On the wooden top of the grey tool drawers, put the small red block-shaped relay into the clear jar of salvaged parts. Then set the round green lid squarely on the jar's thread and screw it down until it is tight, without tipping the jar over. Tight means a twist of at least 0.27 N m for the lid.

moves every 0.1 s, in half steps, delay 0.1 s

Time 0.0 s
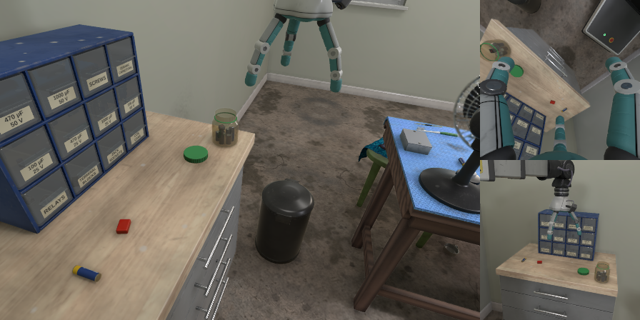C537 R525541370500600500496500400142t500418647i571541647m429541647e543479352

hold
R489500496500502500500t500504500i497498500m503498500
R470500489500506500500t500507500i494496500m506497500
R446500479500514500500t500510500i492495500m508495500
R425500471500524500500t500510500i491495500m509495500
R410500466500530500500t500509500i491495500m509495500
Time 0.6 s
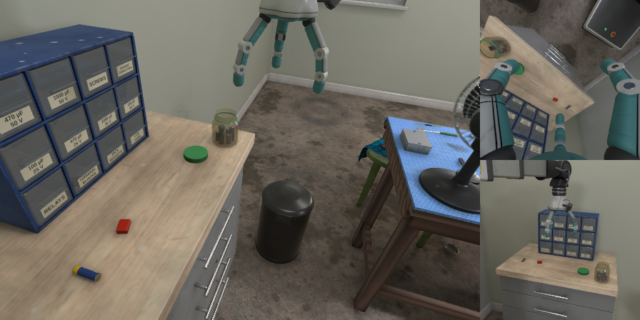C537 R515541366500600500486500401127t500429647i562535647m438536647e534479350

R405500464500534500500t500507500i491495500m509495500
R403500463500536500500t500505500i491495500m509495500
R403500463499536502500t500505500i491495500m509495500
R403500463499536502500t500506500i491495500m509495500
R405500464499536502500t500507500i491495500m509495500
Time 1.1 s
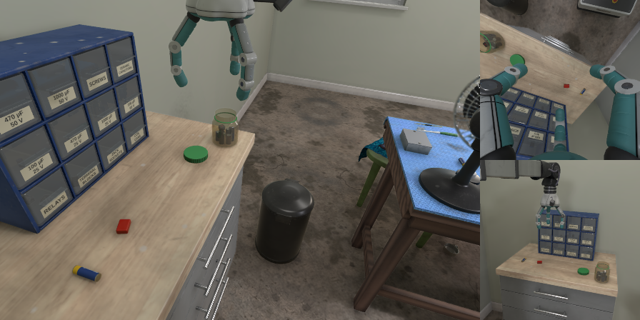C537 R489541356500600500455500411099t500439647i548528647m452528647e510479343

R403500463500536500500t500508500i490495500m510494500
R403500463500536500500t500508500i490494500m510494500
R403500463499536502500t500508500i490494500m510494500
R405500464499536502500t500508500i490494500m510494500
R407500464500536500500t500508500i490494500m510494500
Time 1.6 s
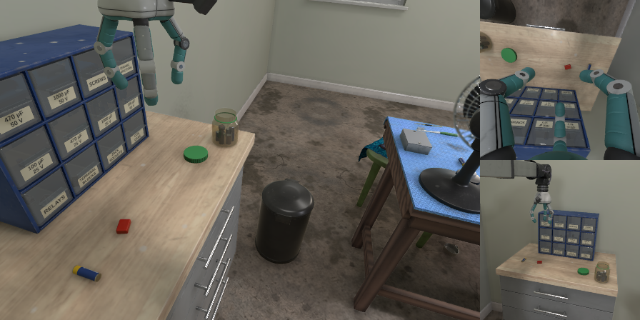C537 R465541348500600500430500428072t500450647i536521647m464521647e490479337

R407500464500532500500t500509500i495497500m505497500
R420500469499524502500t500510500i496498500m504498500
R442500478499516502500t500511500
R466500487500510500500t500504499i493496498m507496498
R487500495t500515495i480488491m520488491
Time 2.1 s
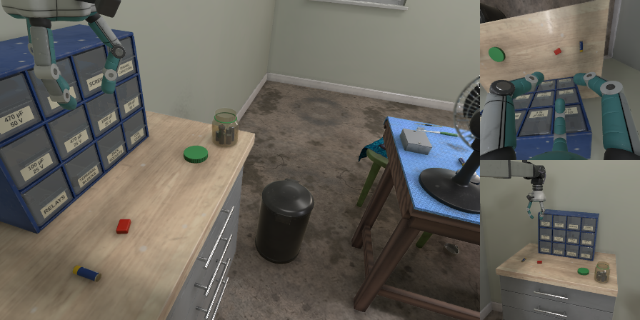C537 R445541340500600500416500446050t500465647i528516647m472516647e470479331

Rt500503500i501500500m499500500
Rt500506499i497498499m503498499
Rt500496502i510506504m490506504
R500502500t500498501i506504502m494504502
R500510500e502510501
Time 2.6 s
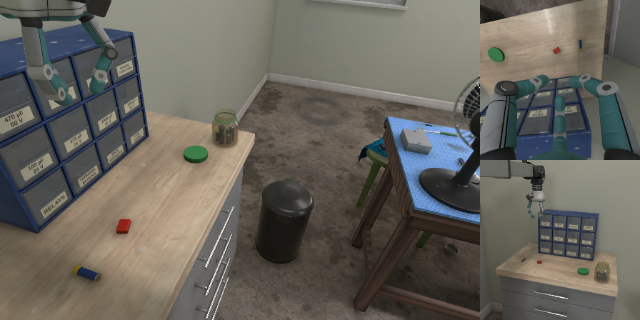C537 R444541340500600500415500447041t500470646i524514646m476514646e468480330

R500520500e502520501
R500530500e502530501
R500538500e502538501
R500546500e502542501
R500554500e502546501
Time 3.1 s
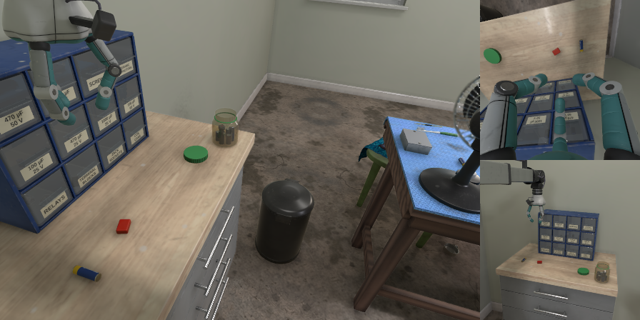C537 R444548340500600500415500447046t500469647i526515647m474515647e468485330

R500560500e502546501
R500560500e502544501
R500558500e500544500
R500560500e500544500
R500558500e500544500
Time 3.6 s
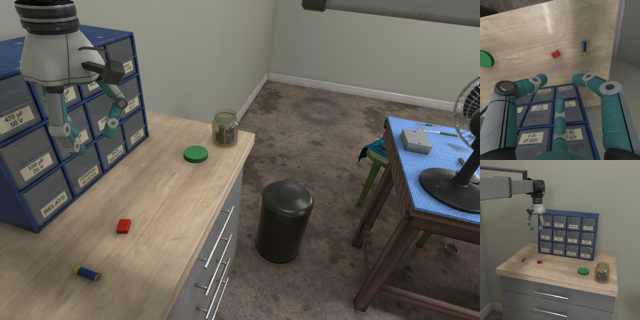C537 R444561340500600500415500447046t500469647i526515647m474515647e468498330

R500558500e500544500
R500558500e500544500
R500558500e502544501
R500558500e502544501
R500556500e502544501
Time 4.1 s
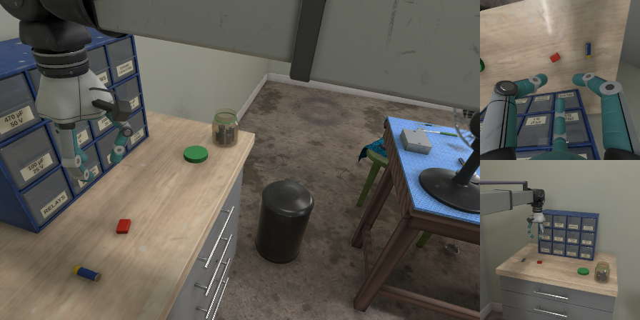C537 R444574340500600500415500447046t500469647i526515647m474515647e468513330

R500558500e500544500
R500558500e500544500
R500558500e500544500
R500558500e500544500
R500556500e500544500
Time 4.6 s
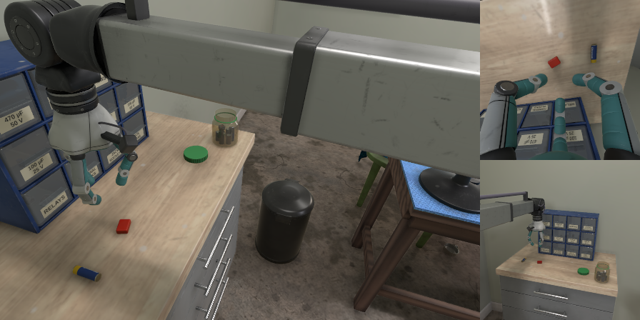C537 R444586340500600500415500447046t500469647i526515647m474515647e468523330

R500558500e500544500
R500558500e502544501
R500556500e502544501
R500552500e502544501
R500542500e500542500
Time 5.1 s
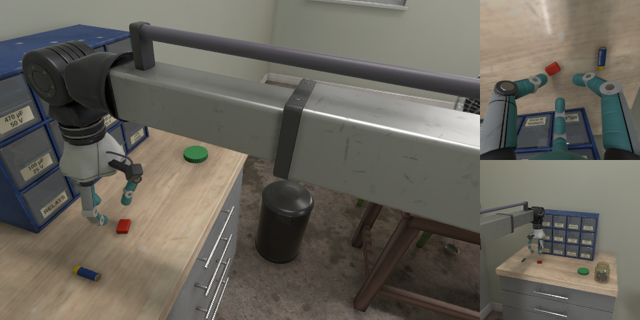C537 R444599340500600500415500447046t500469647i526515647m474515647e468538331

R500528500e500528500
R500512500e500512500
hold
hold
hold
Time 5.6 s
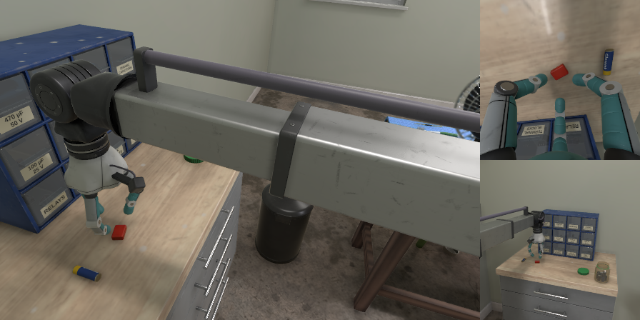C537 R444603340500600500415500447046t500469647i526515647m474515647e468542330

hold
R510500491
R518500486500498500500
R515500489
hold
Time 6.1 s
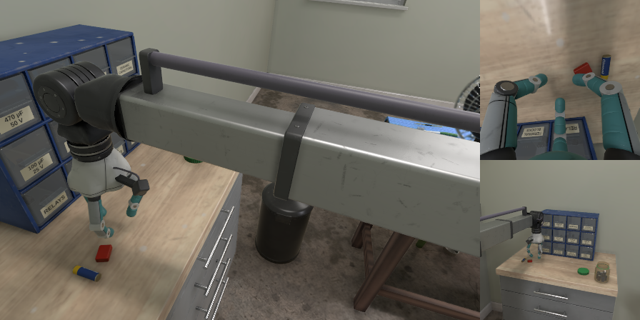C537 R447603338500600500416500446046t500469647i526515647m474515647e470542329

hold
R500500500
hold
R501500498500504500500
R499500497500510500500
R498500495500518500500
R497500492500526500500
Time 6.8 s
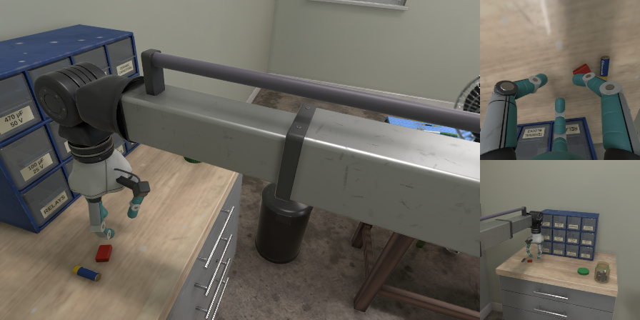C537 R447603337500600500414500449046t500469647i526515647m474515647e470542328

R497500492499532502500
R495500492499536502500
R495500490500536500500
R494500489500536500500
R494500489500538500500
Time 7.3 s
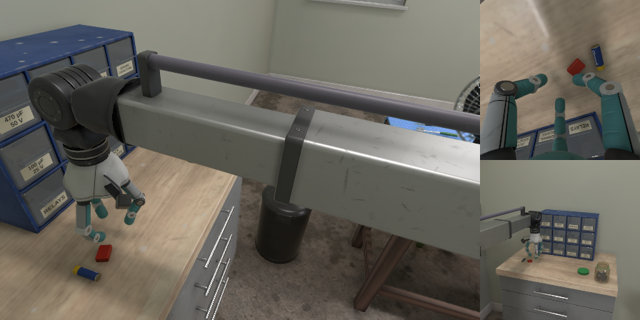C537 R446603335500600500402500479046t500469647i526515647m474515647e469542326

R494500487500538500500
R494500487500536500500
R495500490500536500500
R495500490500536500500
R495500490500536500500
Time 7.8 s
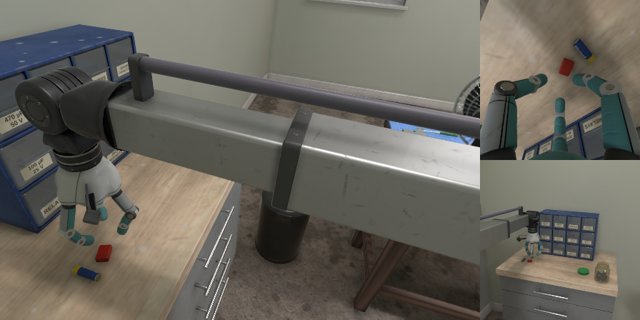C537 R444603332500600500401500513046t500469647i526515647m474515647e468542323

R497500492500534500500
R497500492500530500500
R498500495500522500500
R497500497500512500500
R498500499500506500500
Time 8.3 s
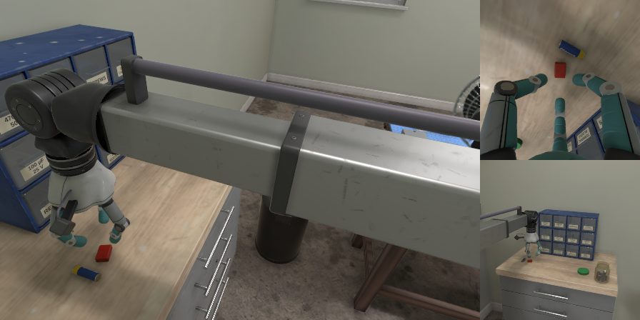C537 R443603330500600500407500537046t500469647i526515647m474515647e467542322

hold
hold
R500502500
R500512500e502512501
R500526500e502526501
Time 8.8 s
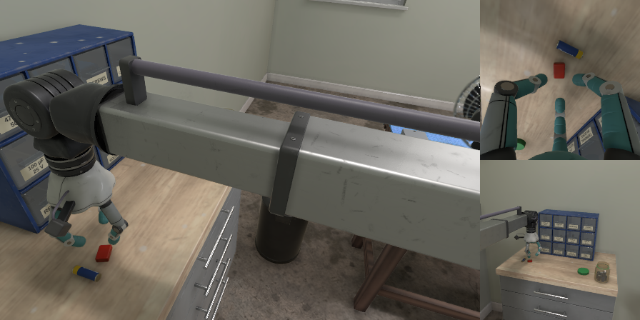C537 R443604330500600500408500540046t500469647i526515647m474515647e467542322

R500540500e502538501
R500546500e502544501
R500540500e502540501
R500522500e502524501
hold
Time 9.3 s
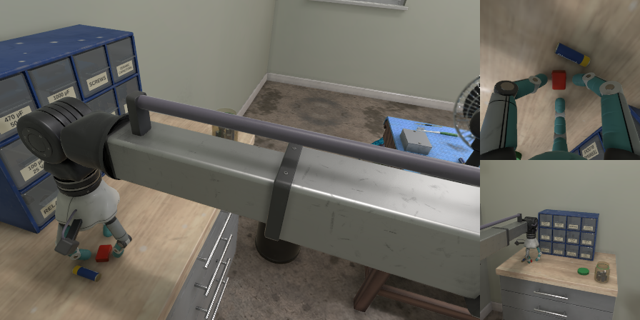C537 R443613330500600500408500540045t500469646i526515646m474515647e467551322

R500502500
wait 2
Ri501500500
Rt500503500i498498500m503498500
Rt500507500i495496500m506496500
Rt500510500i492494500m509494500
Rt500511500i491494500m510494500
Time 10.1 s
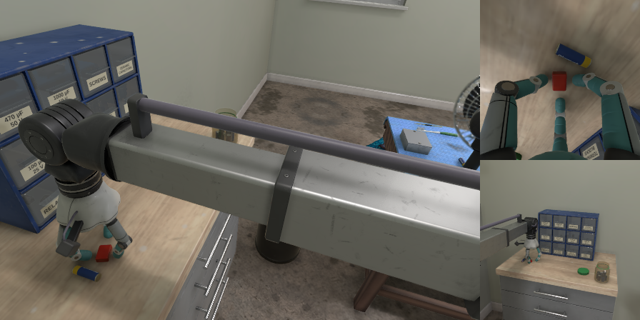C537 R443613329500600500408500540042t500471646i525515646m475515646e467552321

Rt500502499i498499499m503498499
Rt500507497i491495496m509495496
R497500501499500502500t500511495i486492493m513492493
Rt500512495i486492493m514492493
Rt500510496i489491494m508495496
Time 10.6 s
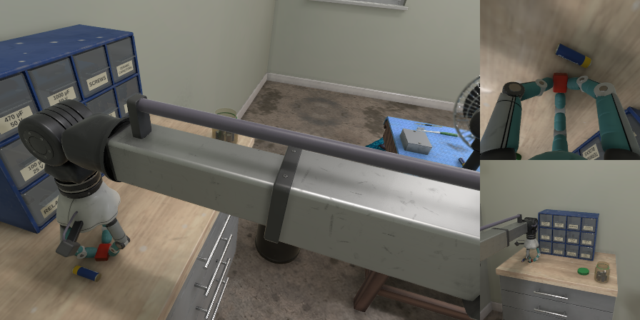C537 R443614330500600500408500540019t500481645i516511644m488507643e467552322

Rt500508497i492491496m505497498
Rt500506498i494492497m502499499
hold
hold
R500496500
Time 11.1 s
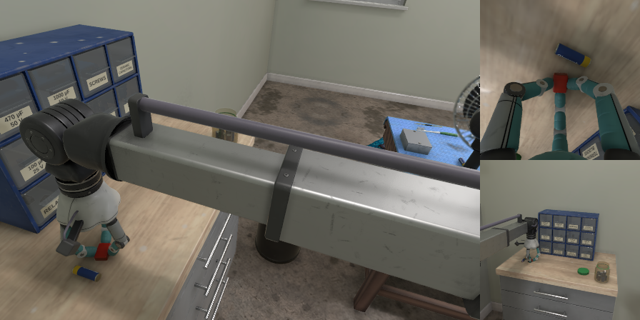C537 R443614330500600500408500540018t500481645i516511645m489507643e467552322

R500486500e500486500
R500470500e500470500
R500454500i494492496e500460500
R500442500e500454500
R500440500e500454500
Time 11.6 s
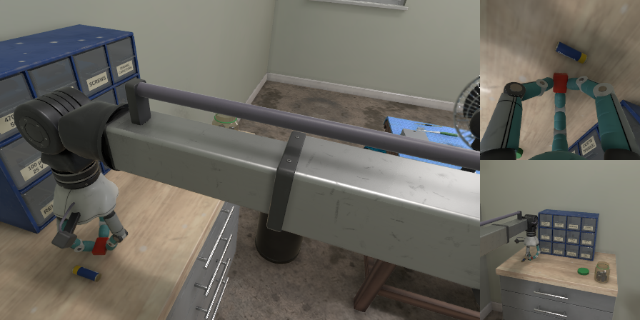C537 R443608330500600500408500540018t500481645i516510645m489507643e467546322

R500440500e500454500
R500442500i494491496e500456500
R500442500e500456500
R500442500e500456500
R500442500e500456500
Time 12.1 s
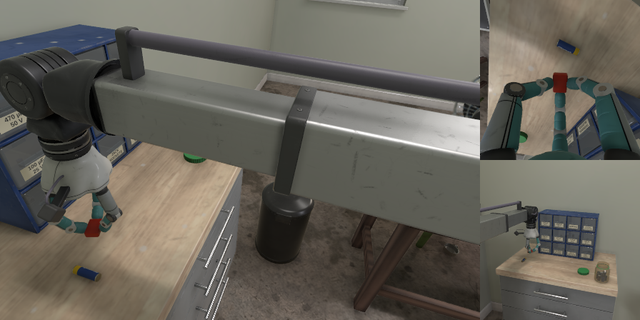C537 R443595330500600500408500540018t500481646i517510645m489507643e467534322

R500446500e500456500
R500456500e500456500
R500474500e500474500
hold
hold
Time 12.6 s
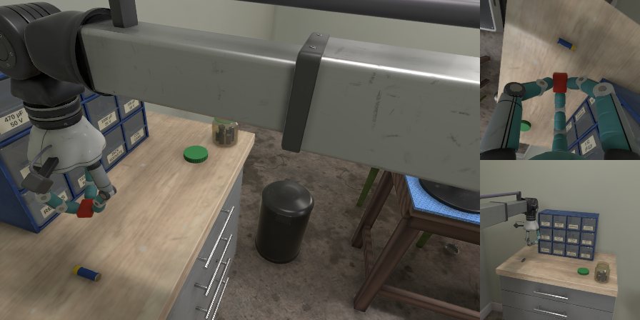C537 R443584330500600500408500540018t500481646i517510645m489507643e467523322

R510502519500496500500
R522500538500492500500t500508496i495491496m502499499
R533500564500486500500
R542500580500480500500
R547500591500474500500
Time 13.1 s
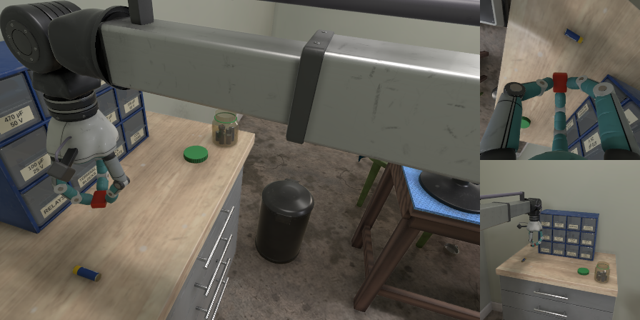C537 R448585339500600500405500533019t500481645i517509645m489507643e473523332

R548500593501470498500
R547500595501468498500
R549500596500468500500
R549500596500468500500i493491496m500499500
R549500596502466501500
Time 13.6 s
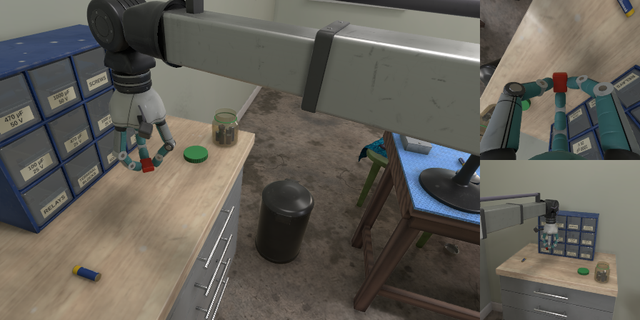C537 R460585362500600499400500508019t500481645i518509645m489507643e482523350

R547500595502466501500
R550500594501468498500
R548500593501468498500i492490495m502498499
R547500595500466500500
R547500595500466500500t500508497
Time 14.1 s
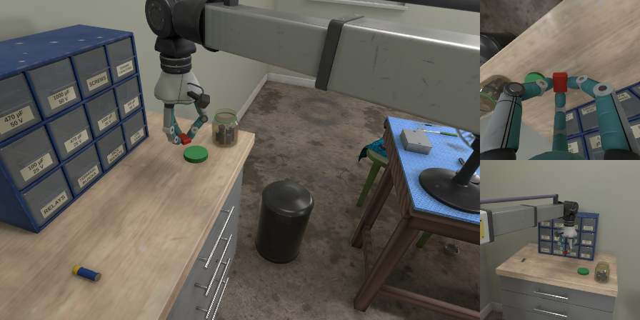C537 R473585387500600500402500478019t500481645i518509645m489507643e493523372

R549500596500468500500t500509497i491490495
R549500596503468499500
R550500594503468499500
R547500591500472500500
R544500587500476500500
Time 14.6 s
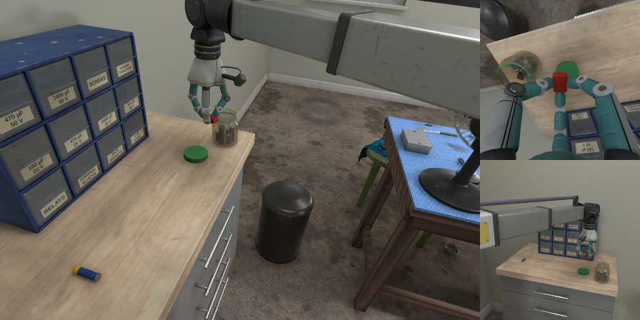C537 R486585413500600500414500450018t500481646i517509645m489506643e504523395

R535500571500484500500
R526500550503490499500
R514500525
hold
R500500500500500500500
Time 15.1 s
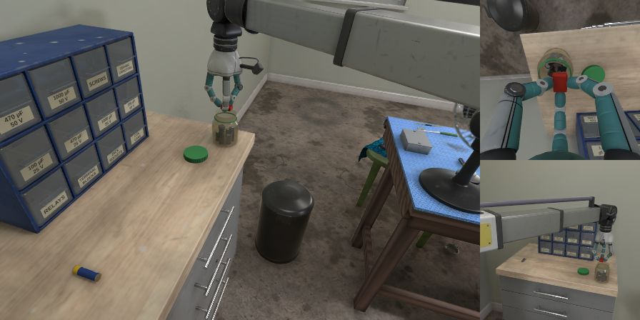C537 R494585429500600500421500438018t500481646i517509645m489506643e511523410

R498500499
hold
R495500507500508500500
R494500515500516500500
R495500513
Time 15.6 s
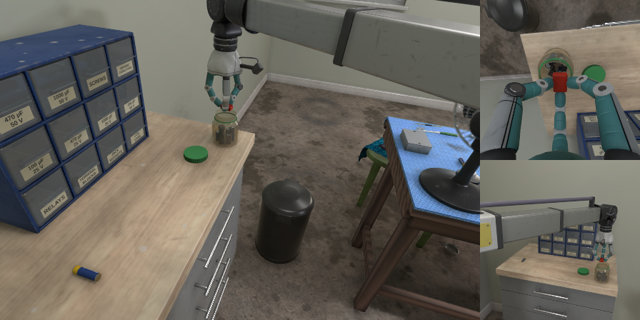C537 R494585429500600500420500440018t500481646i517509645m489507643e511523410

R498500506t501510495i491489494m500499499
hold
hold
R500504500
R500512500t501510496i490489494m502498500e500512500
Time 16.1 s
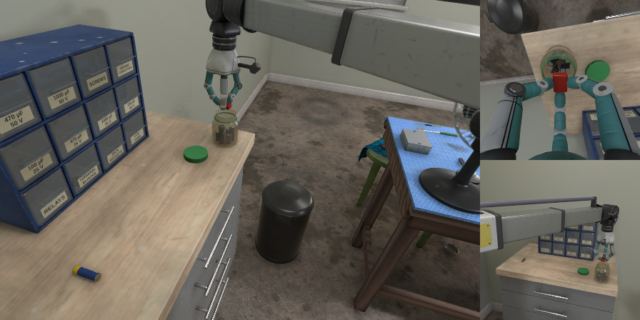C537 R493585431500600500417500444018t500481645i517509645m489507643e510523412

R500520500t501510495i489489493e500520500
R500518500t501510495i489488493m502498499e500518500
Rt501511495m503498498
hold
hold
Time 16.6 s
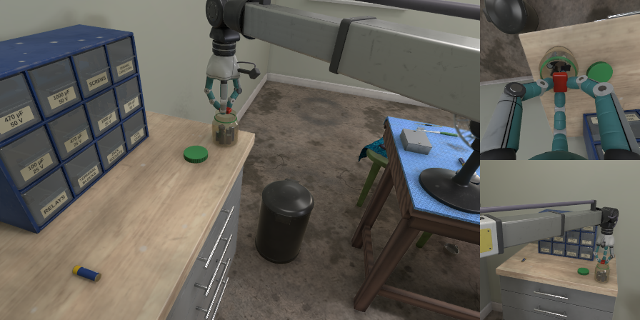C537 R493588431500600500417500444018t500481645i517509645m489506643e510527412

Rt500506497i493493496m501499499
Rt500501500i499499500m500499500
Rt500499500i501500500m499500500
Ri501500500m499501500
Rt500499499m499501500
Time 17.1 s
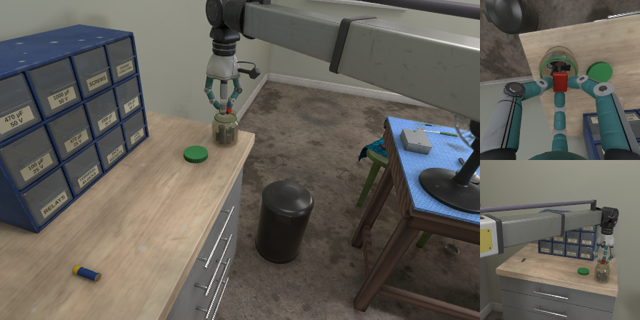C537 R493588431500600500417500444021t500480646i519511646m489506643e510526412

Ri501500499m499501500
Rt500496500i504502500m496502501
Rt500493501i506503500m491505502
Ri505503501m491506503
Ri502502501m492505502
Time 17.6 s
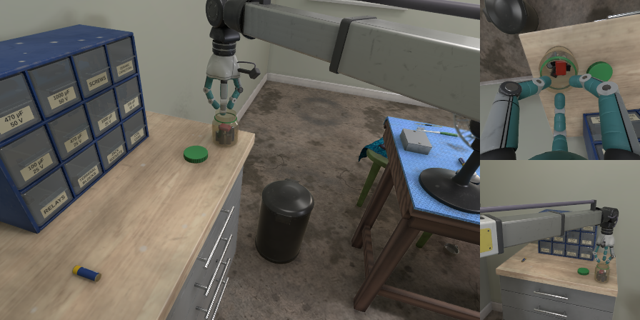C537 R493588431500600500417500444032t500474646i523513646m483510644e510526412

hold
Rm497502501
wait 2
R500498500
R500490500e500490500
R500482500e500484500
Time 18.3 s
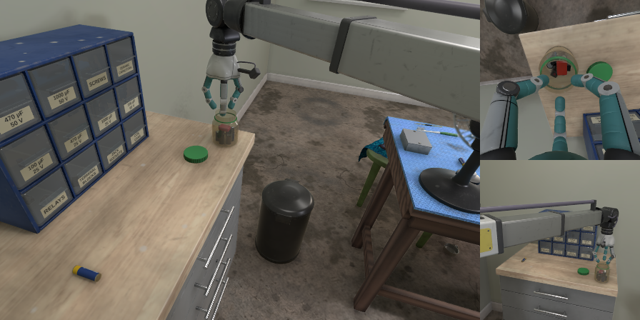C537 R493588431500600500417500444040t500472646i524514647m476514647e510526412

R500486500e500486500
hold
R500500500
hold
hold
R489498485500508500500t500498500i502501500m497501500
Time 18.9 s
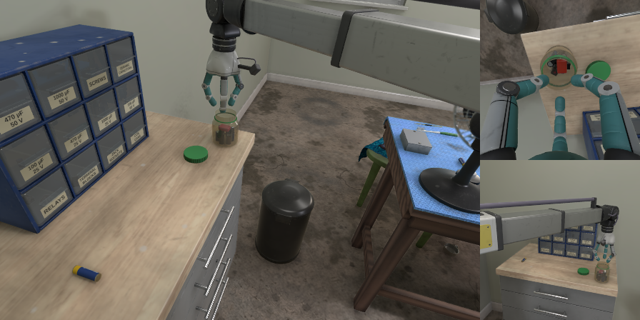C537 R493586431500600500417500444040t500472646i524514647m476514647e510524412

R477498470500514500500t500494500i505503500m494503500
R462500449500520500500t500491500i508504500m492505500
R453500437500524500500t500489500i510505500m491506500
R445500430500526500500t500489500i510506500m490506500
R447500431500526500500t500489500i510506500m490506500
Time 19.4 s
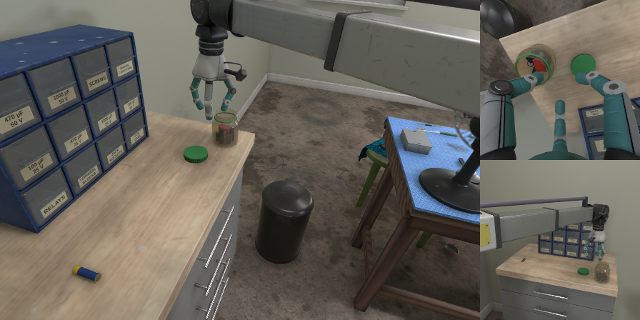C537 R485585420500600500409500458060t500461646i533519647m467519647e503524403

R457500445499522502500t500489500i510506500m490506500
R470500461499518502500m493504500
R486500482t500496500
hold
R500500500
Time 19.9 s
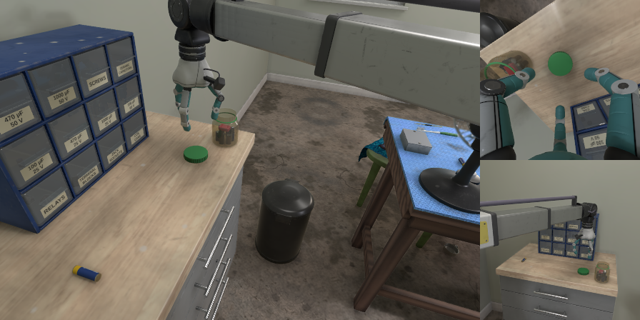C537 R476585409500600500404500473085t500449646i544525647m457525647e495524392

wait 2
R500508500e497508501
R500524500e497524501
R500542500e497538501
R500554500e497546501
R500560500e497546501
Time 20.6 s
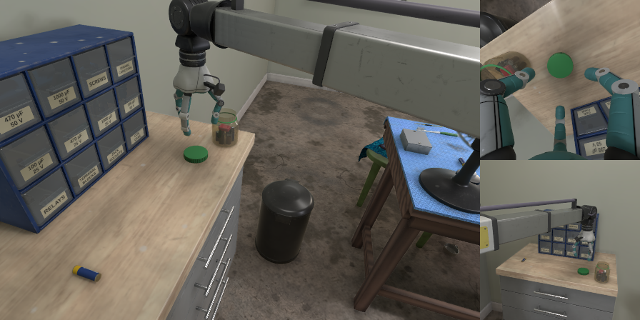C537 R476591409500600500404500472086t500449646i544525647m456526647e495531392

R500558500e497546501
R500556500e497544501
R500556500e497544501
R500550500e497544501
R500538500e498538499
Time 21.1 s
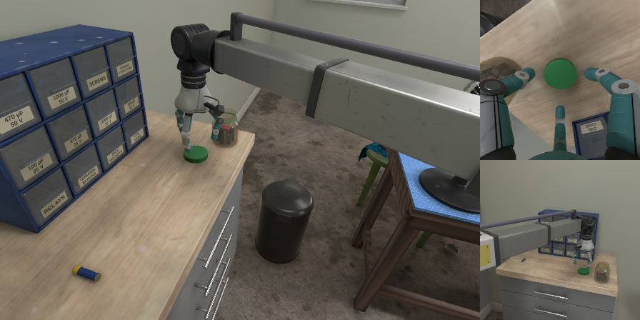C537 R476603409500600500404500472086t500449646i544525647m456526647e495541392

hold
hold
hold
hold
hold
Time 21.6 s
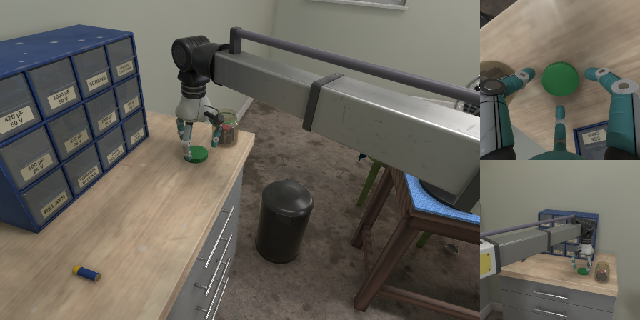C537 R476607409500600500404500472086t500449646i544525647m456526647e495546392

R500502500
R500512500e497512501
R500524500e497524501
R500530500e497530501
R500522500e497522501
hold
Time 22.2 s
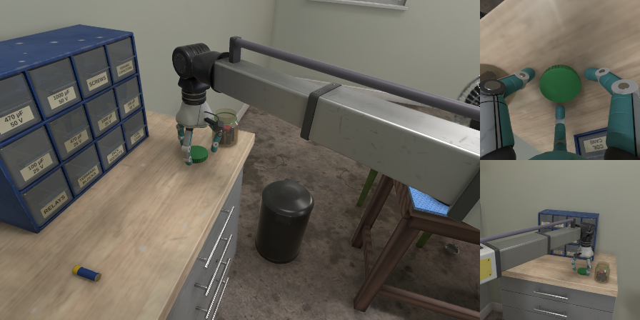C537 R476612409500600500404500472086t500449646i544525647m456526647e495550392

hold
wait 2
Rt500502500i499499500m501499500
Rt500505500i496497500m504497500
Rt500505500
Rt500505500i496498500m504497500
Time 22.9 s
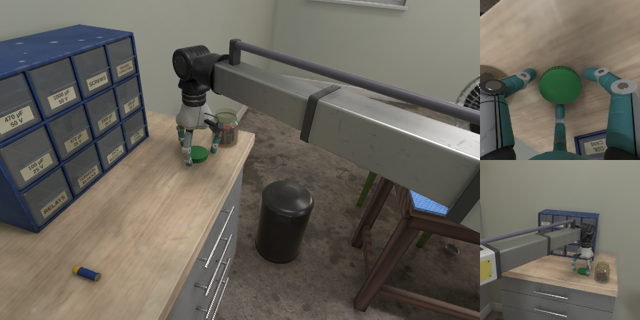C537 R476613409500600500404500472080t500452646i542524647m458524647e495551392

Rt500505500i496498500m504498500
Rt500505500i496498500m504498500
Rt500505500i496498500m505498500
Rt500505500i495497500m505497500
Rt500505500m504497500
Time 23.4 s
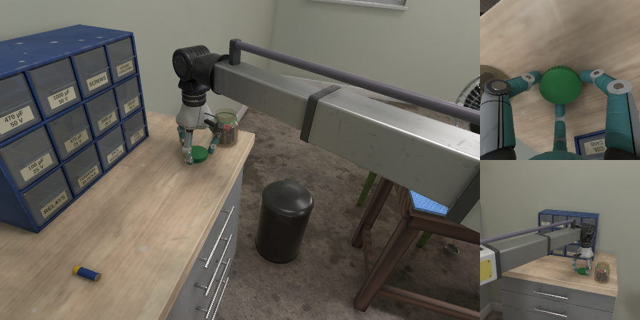C537 R476613409500600500404500472067t500459646i537521647m464521647e495551392

Rt500501500i499500500m501499500
Rt500503500i495497499m505497499
Rt500505499i492495498m508496498
hold
Rt500506498m508496498
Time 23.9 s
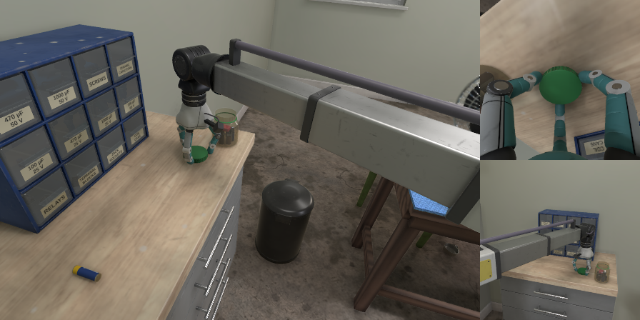C537 R476613409500600500404500472063t500461647i535520647m466520647e495551392

hold
Rt500506499
Ri492496498
hold
R500492500e497492501
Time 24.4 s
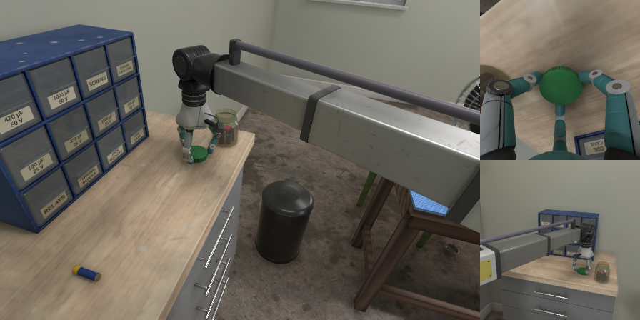C537 R476613409500600500404500472063t500461647i535520646m466520646e495551392

R500480500e497480501
R500464500e498466499
R500450500e498458499
R500440500e498454499
R500440500e498454499
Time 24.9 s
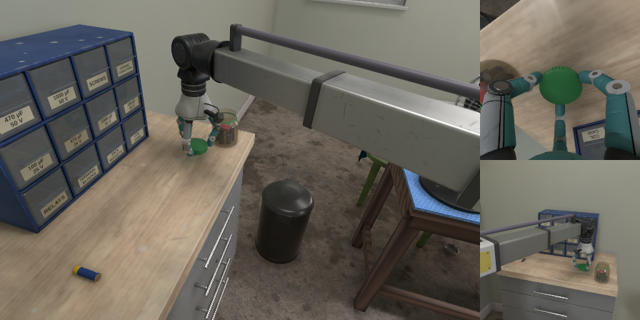C537 R476605409500600500404500472063t500461647i535520646m466520646e495545392

R500442500e498456499
R500442500e498456499
R501440498e500456500
R500442500e500456500
R500446500e497456501
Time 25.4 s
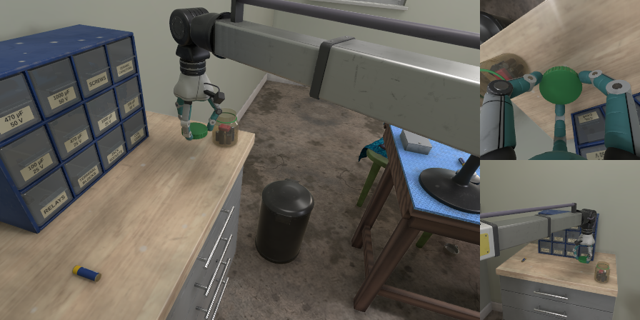C537 R476591409500600500404500472063t500461647i535520646m466520646e495530392

R500458500e497458501
R500476500e497476501
hold
hold
hold
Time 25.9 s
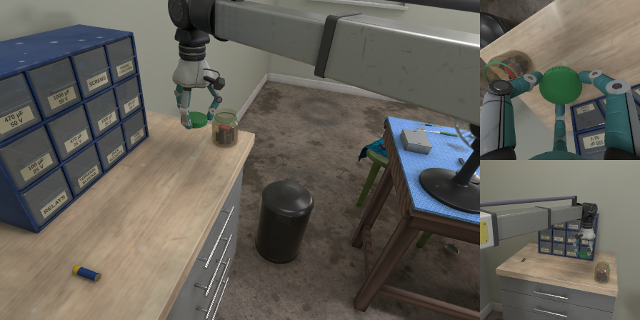C537 R476586409500600500404500472063t500461647i535520646m466520646e495524392

hold
R502500501500498500500
R505500504500494500500
R508500507500488500500
R509500510500480500500
R510500512500472500500
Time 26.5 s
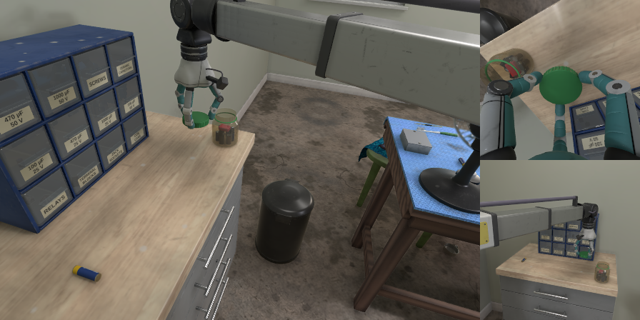C537 R478586411500600500407500464063t500461647i535520646m466520646e496524393

R512500513500468500500
R514500514500464500500
R515500516500462500500
R516500519501462498500
R518500520501462498500
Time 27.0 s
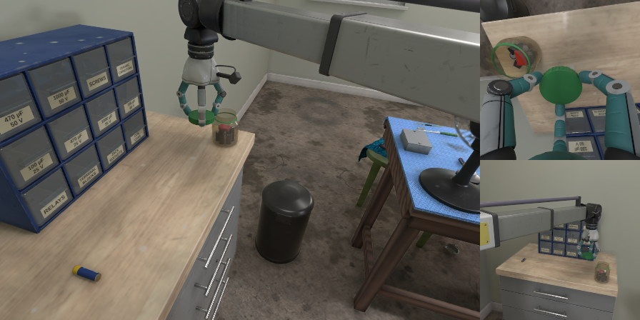C537 R481586414500600500421500438063t500461647i535520646m466520646e499524396

R520500520500462500500
R521500523500462500500
R521500523500462500500
R519500522500462500500
R519500522500462500500
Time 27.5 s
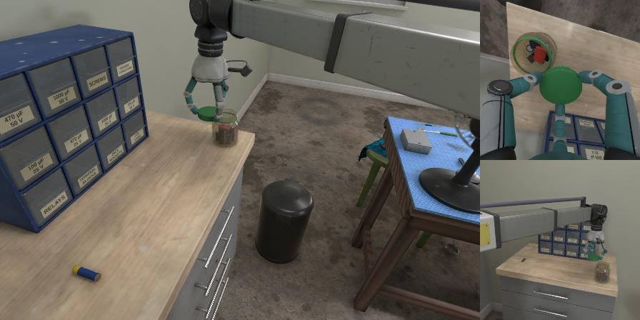C537 R486586420500600500448500415063t500461647i535520646m466520646e503524401

R519500522500462500500
R519500522500464500500
R520500520500464500500
R518500520500462500500
R517500517500462500500
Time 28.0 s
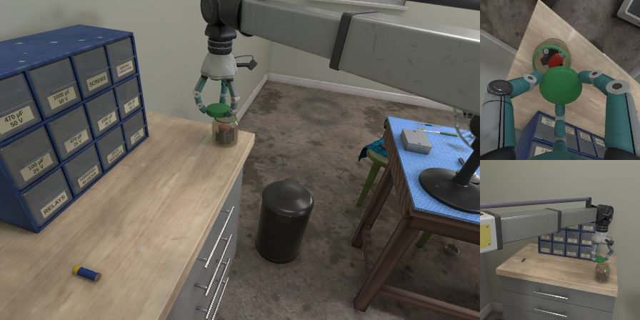C537 R491586426500600500480500402063t500461647i535520646m466520646e508524407

R513500516501464498500
R512500513501464498500
R511500511500470500500
R509500510500476500500
R508500507500484500500
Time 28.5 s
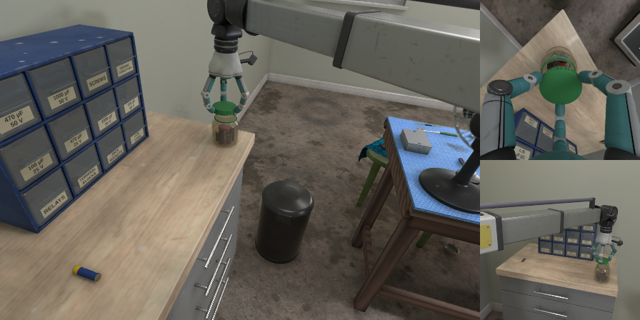C537 R495586429500600500511500401063t500461647i535520646m466520646e511524410

R504500506500490500500
R503500503
hold
hold
R499500502
R500500504
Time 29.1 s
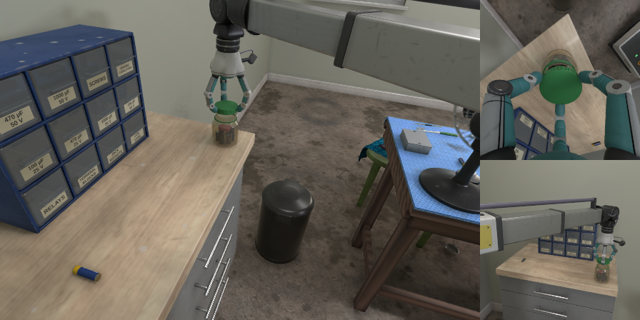C537 R496586431500600500517500401063t500461647i535520646m466520646e512524411

hold
hold
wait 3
R500502500
R500504500
R500506500
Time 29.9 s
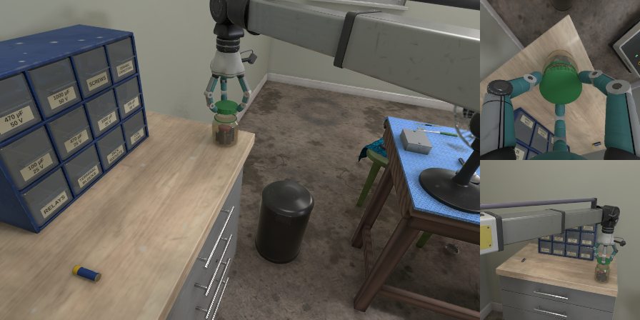C537 R496586431500600500517500401063t500461647i535520646m466520646e512524412

R500506500
R500508500
R500508500i492497499
R500508500
R500508500
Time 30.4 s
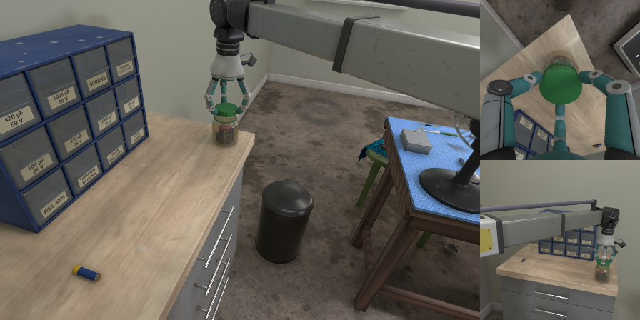C537 R496588431500600500517500401063t500462647i535520646m466520646e512526412

R500510500
R500510500
R500510500
R500510500
R500510500
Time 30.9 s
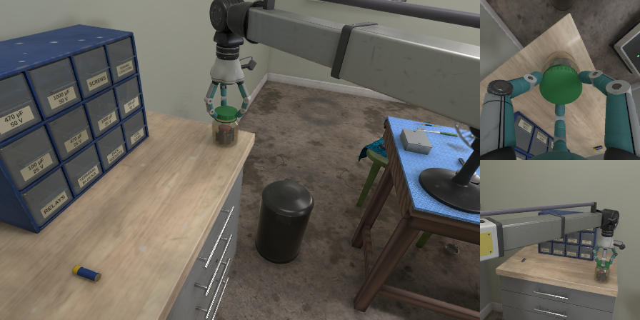C537 R496591431500600500517500401063t500462647i535521647m466520646e512529412

R500498500e500498500
hold
hold
hold
hold
hold
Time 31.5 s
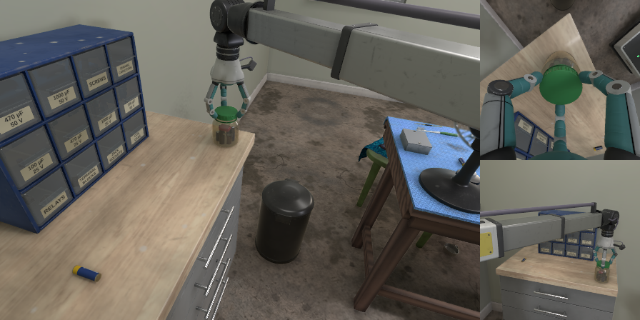C537 R496591431500600500517500401063t500462646i535521647m466520646e512529412

R500500500t500515496i482489495m519490495
Rt500527490i467480485m533482486
Rt500536483i456474474m544475474
Rt500536483i456475473
hold
hold
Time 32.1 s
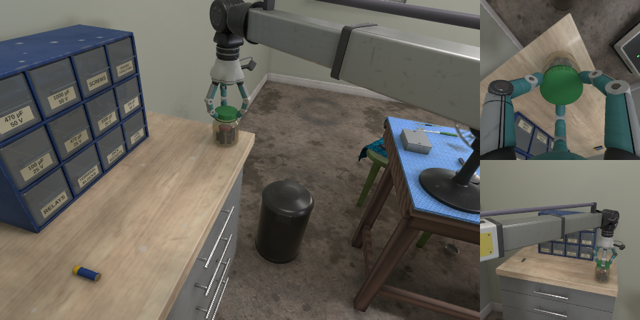C537 R496591431500600500517500401060t500464646i534520646m468520646e512529412

R500502500t500534484i456474473
R500504500
R500506500
R500506500
R498508499
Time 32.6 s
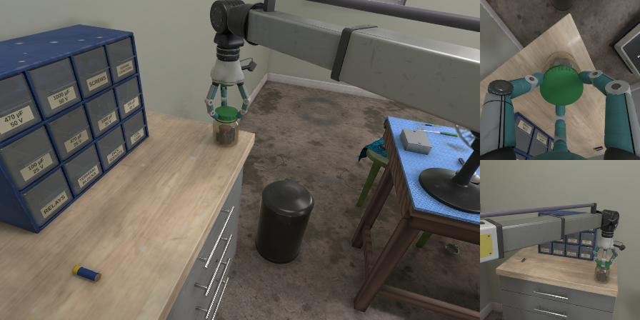C537 R496591431500600500517500401060t500464645i534520646m468519646e512530412

R498510499
hold
hold
R497506503
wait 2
R497504503
hold
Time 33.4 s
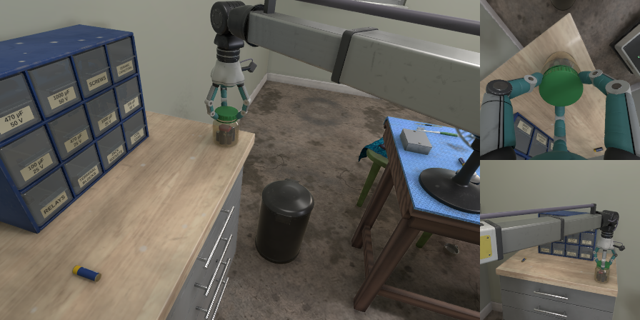C537 R496592431500600500517500401059t500463645i534519645m468518645e512531412

R497506503500510500500
R497506503500532500500
R499506504500558500500
R498504506498584499500
R498504506498598499500
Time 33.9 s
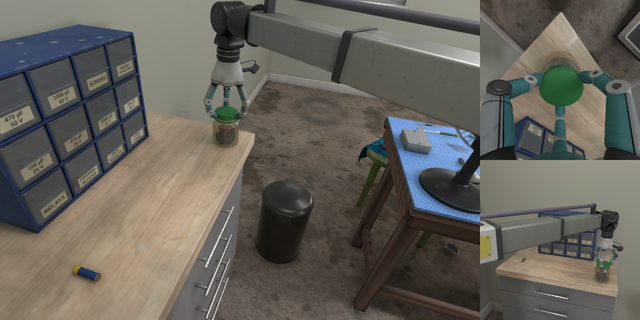C537 R496592431500600500495500400059t500464645i534519645m468519645e512531412

R499506504500604500500
R499504504500606500500
R499504504500606500500
R499504504500606500500
R499504504500606500500
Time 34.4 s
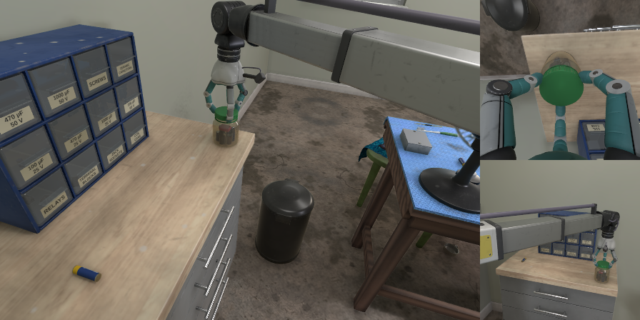C537 R496592431500600500417500444059t500464645i535519645m469519645e512531413

R499504504500604500500
R499504504500604500500
R499504504500606500500
R499504502500606500500
R499504502500606500500
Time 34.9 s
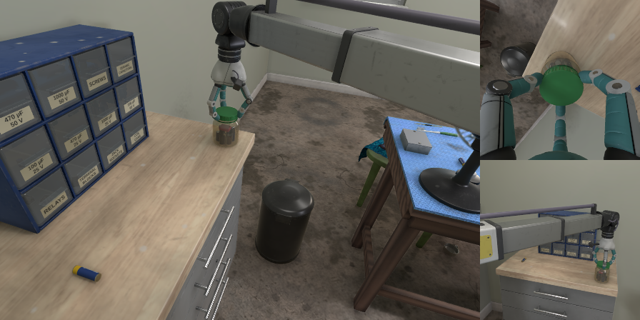C537 R497592431500600500406500534059t500464645i535519645m469519645e513531412

R499504502500606500500
R499504502500606500500
R499504502502604501500
R497502503500604500500
R497502503500606500500
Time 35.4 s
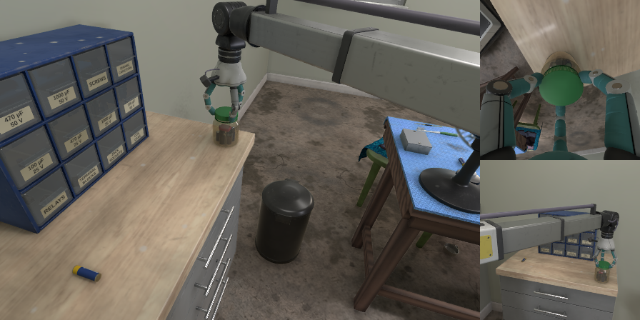C537 R497592431500600500483500598059t500464645i535519646m468519645e513531412

R499504504500606500500
R499502502502606501500
R497502501500598500500
R497502501500584500500
R499502502500560500500
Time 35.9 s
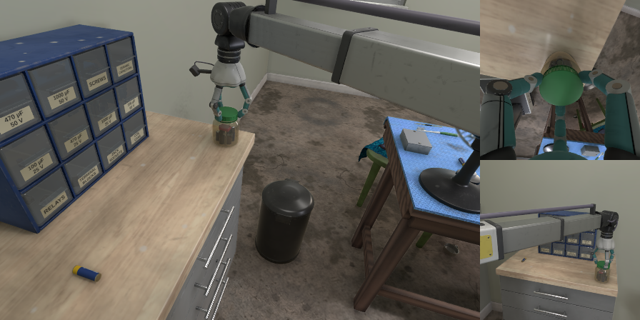C537 R496592431500600500562500579059t500464645i535519646m468519645e513531411

R499502502500532500500
hold
hold
hold
hold
R501506503
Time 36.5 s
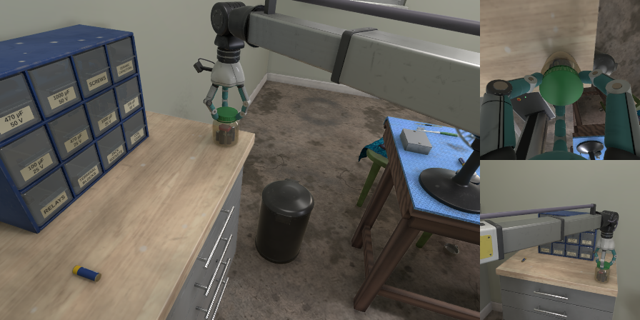C537 R496592431500600500581500558059t500464645i535519646m468519645e513531412

R501508503
R499510502
R499512502
R499512502
R496506505
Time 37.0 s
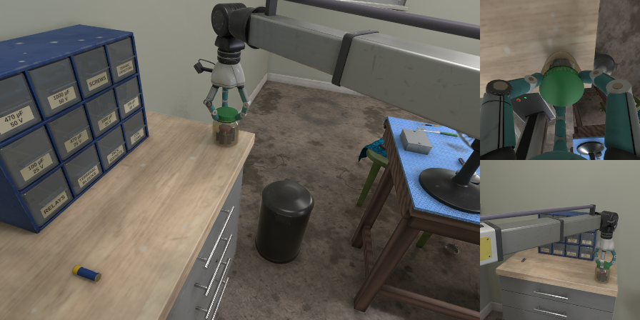C537 R496593430499600500581500558059t500464644i535519645m469519644e512532412

R496506505
hold
hold
hold
R496506505500512500500
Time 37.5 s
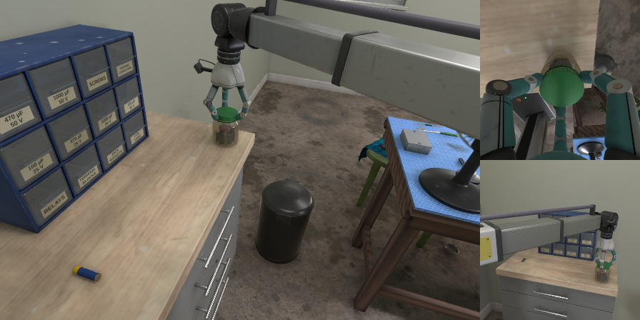C537 R496593430500600500581500558059t500464644i535519645m469520644e512532412

R496506505500524500500
R496506505498536499500
R496506505498544499500
R496506505498548499500
R496506505498548499500
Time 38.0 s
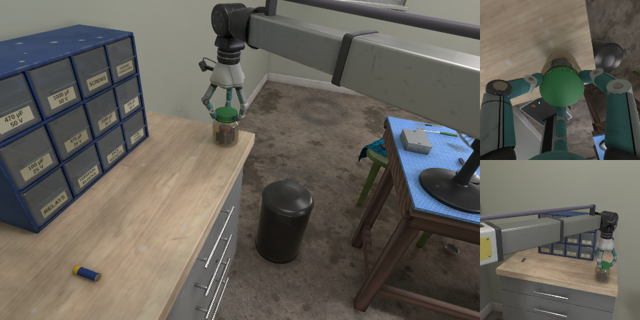C537 R496593430499600500594501534059t500464644i536519645m470520644e512532412

R496506505498548499500
R496506505500548500500
R496506505501542498500
R496506505498534499500
R496506505498520499500i453477475m538473477
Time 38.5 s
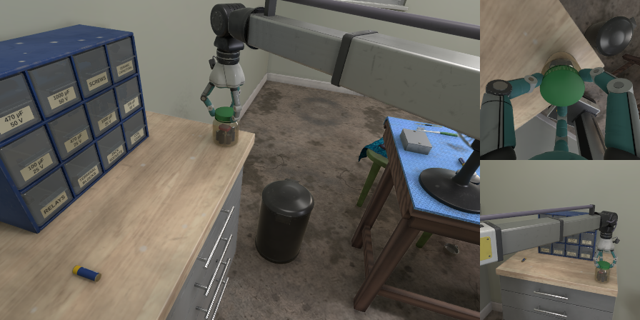C537 R496593430500600501600501493060t500464644i538517645m472522644e512532411

R498506506
hold
hold
R496506505500500500500
hold
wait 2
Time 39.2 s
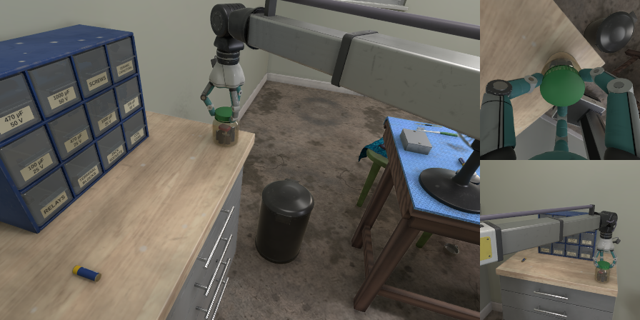C537 R496593430499600502600501491060t500464644i538518645m471522644e512532411

Rt500521493i469485489m525482490
Rt500504500i494497500m505497500
Rt500499500i500500501m500500501
hold
Rt500499500i499500500m500499500
Rt500499500i499500500
Rt500496500i502501500m498501500
Rt500491501i504504500m491503501
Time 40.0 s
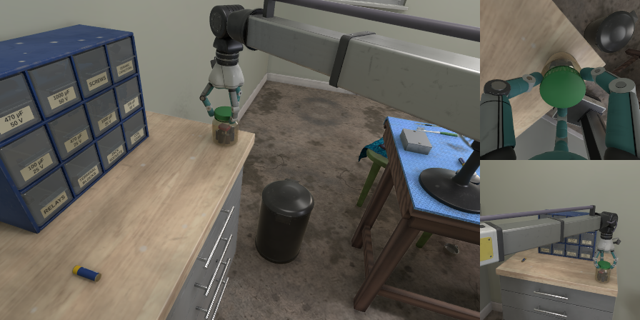C537 R495594431500600501600501490065t500462645i540519646m469523644e512532411

Ri504506501m489502502
Rt500494502i502505501
Ri499502500m496499501
Ri498500500
hold
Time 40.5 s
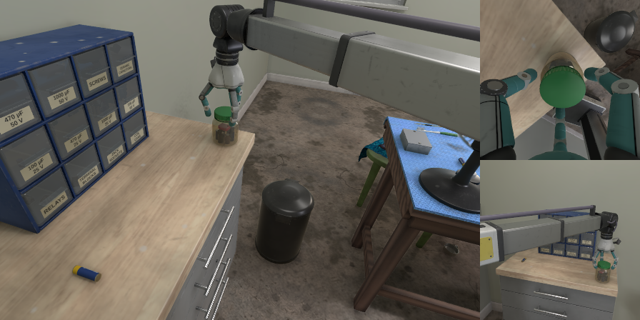C537 R495593431500600501600501490081t500452647i542524646m458524646e512532411

hold
R501496498
R501486498e500486500
R500470500e499470502
R500454500e499460502
R500444500e499454502
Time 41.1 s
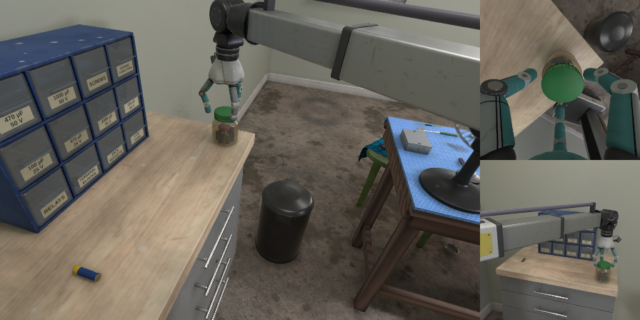C537 R495589431500600501600501490080t500452647i542524646m458524646e512529411

R500442500e499454502
R500442500e499454502
R500444500e499456502
R500452500e499456502
R500468500e499470502
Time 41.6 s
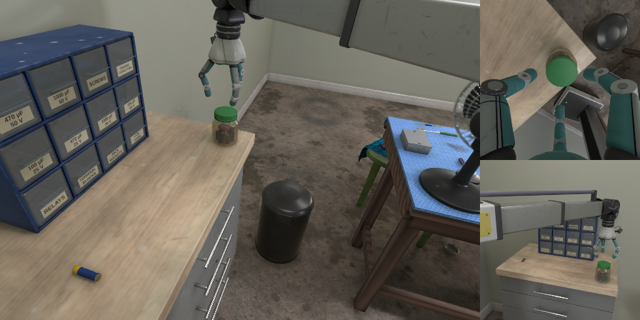C537 R495577431500600501600501490080t500452647i542524646m458524646e512516411

hold
R500502500
hold
hold
hold
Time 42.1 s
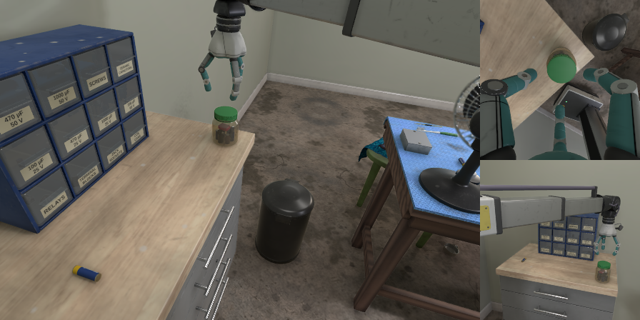C537 R495574431500600501600501490080t500452647i542524646m458524646e512512411

hold
hold
hold
hold
hold
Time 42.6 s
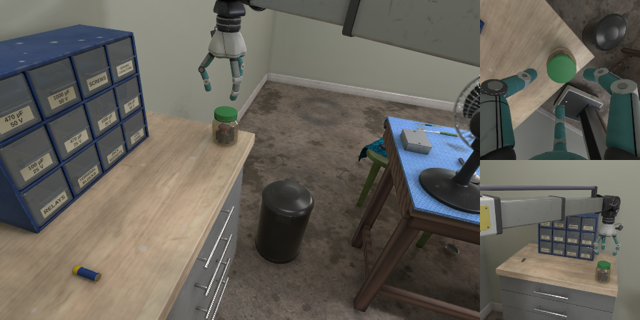C537 R495574431500600501600501490080t500452647i542524646m458524646e512512411

done
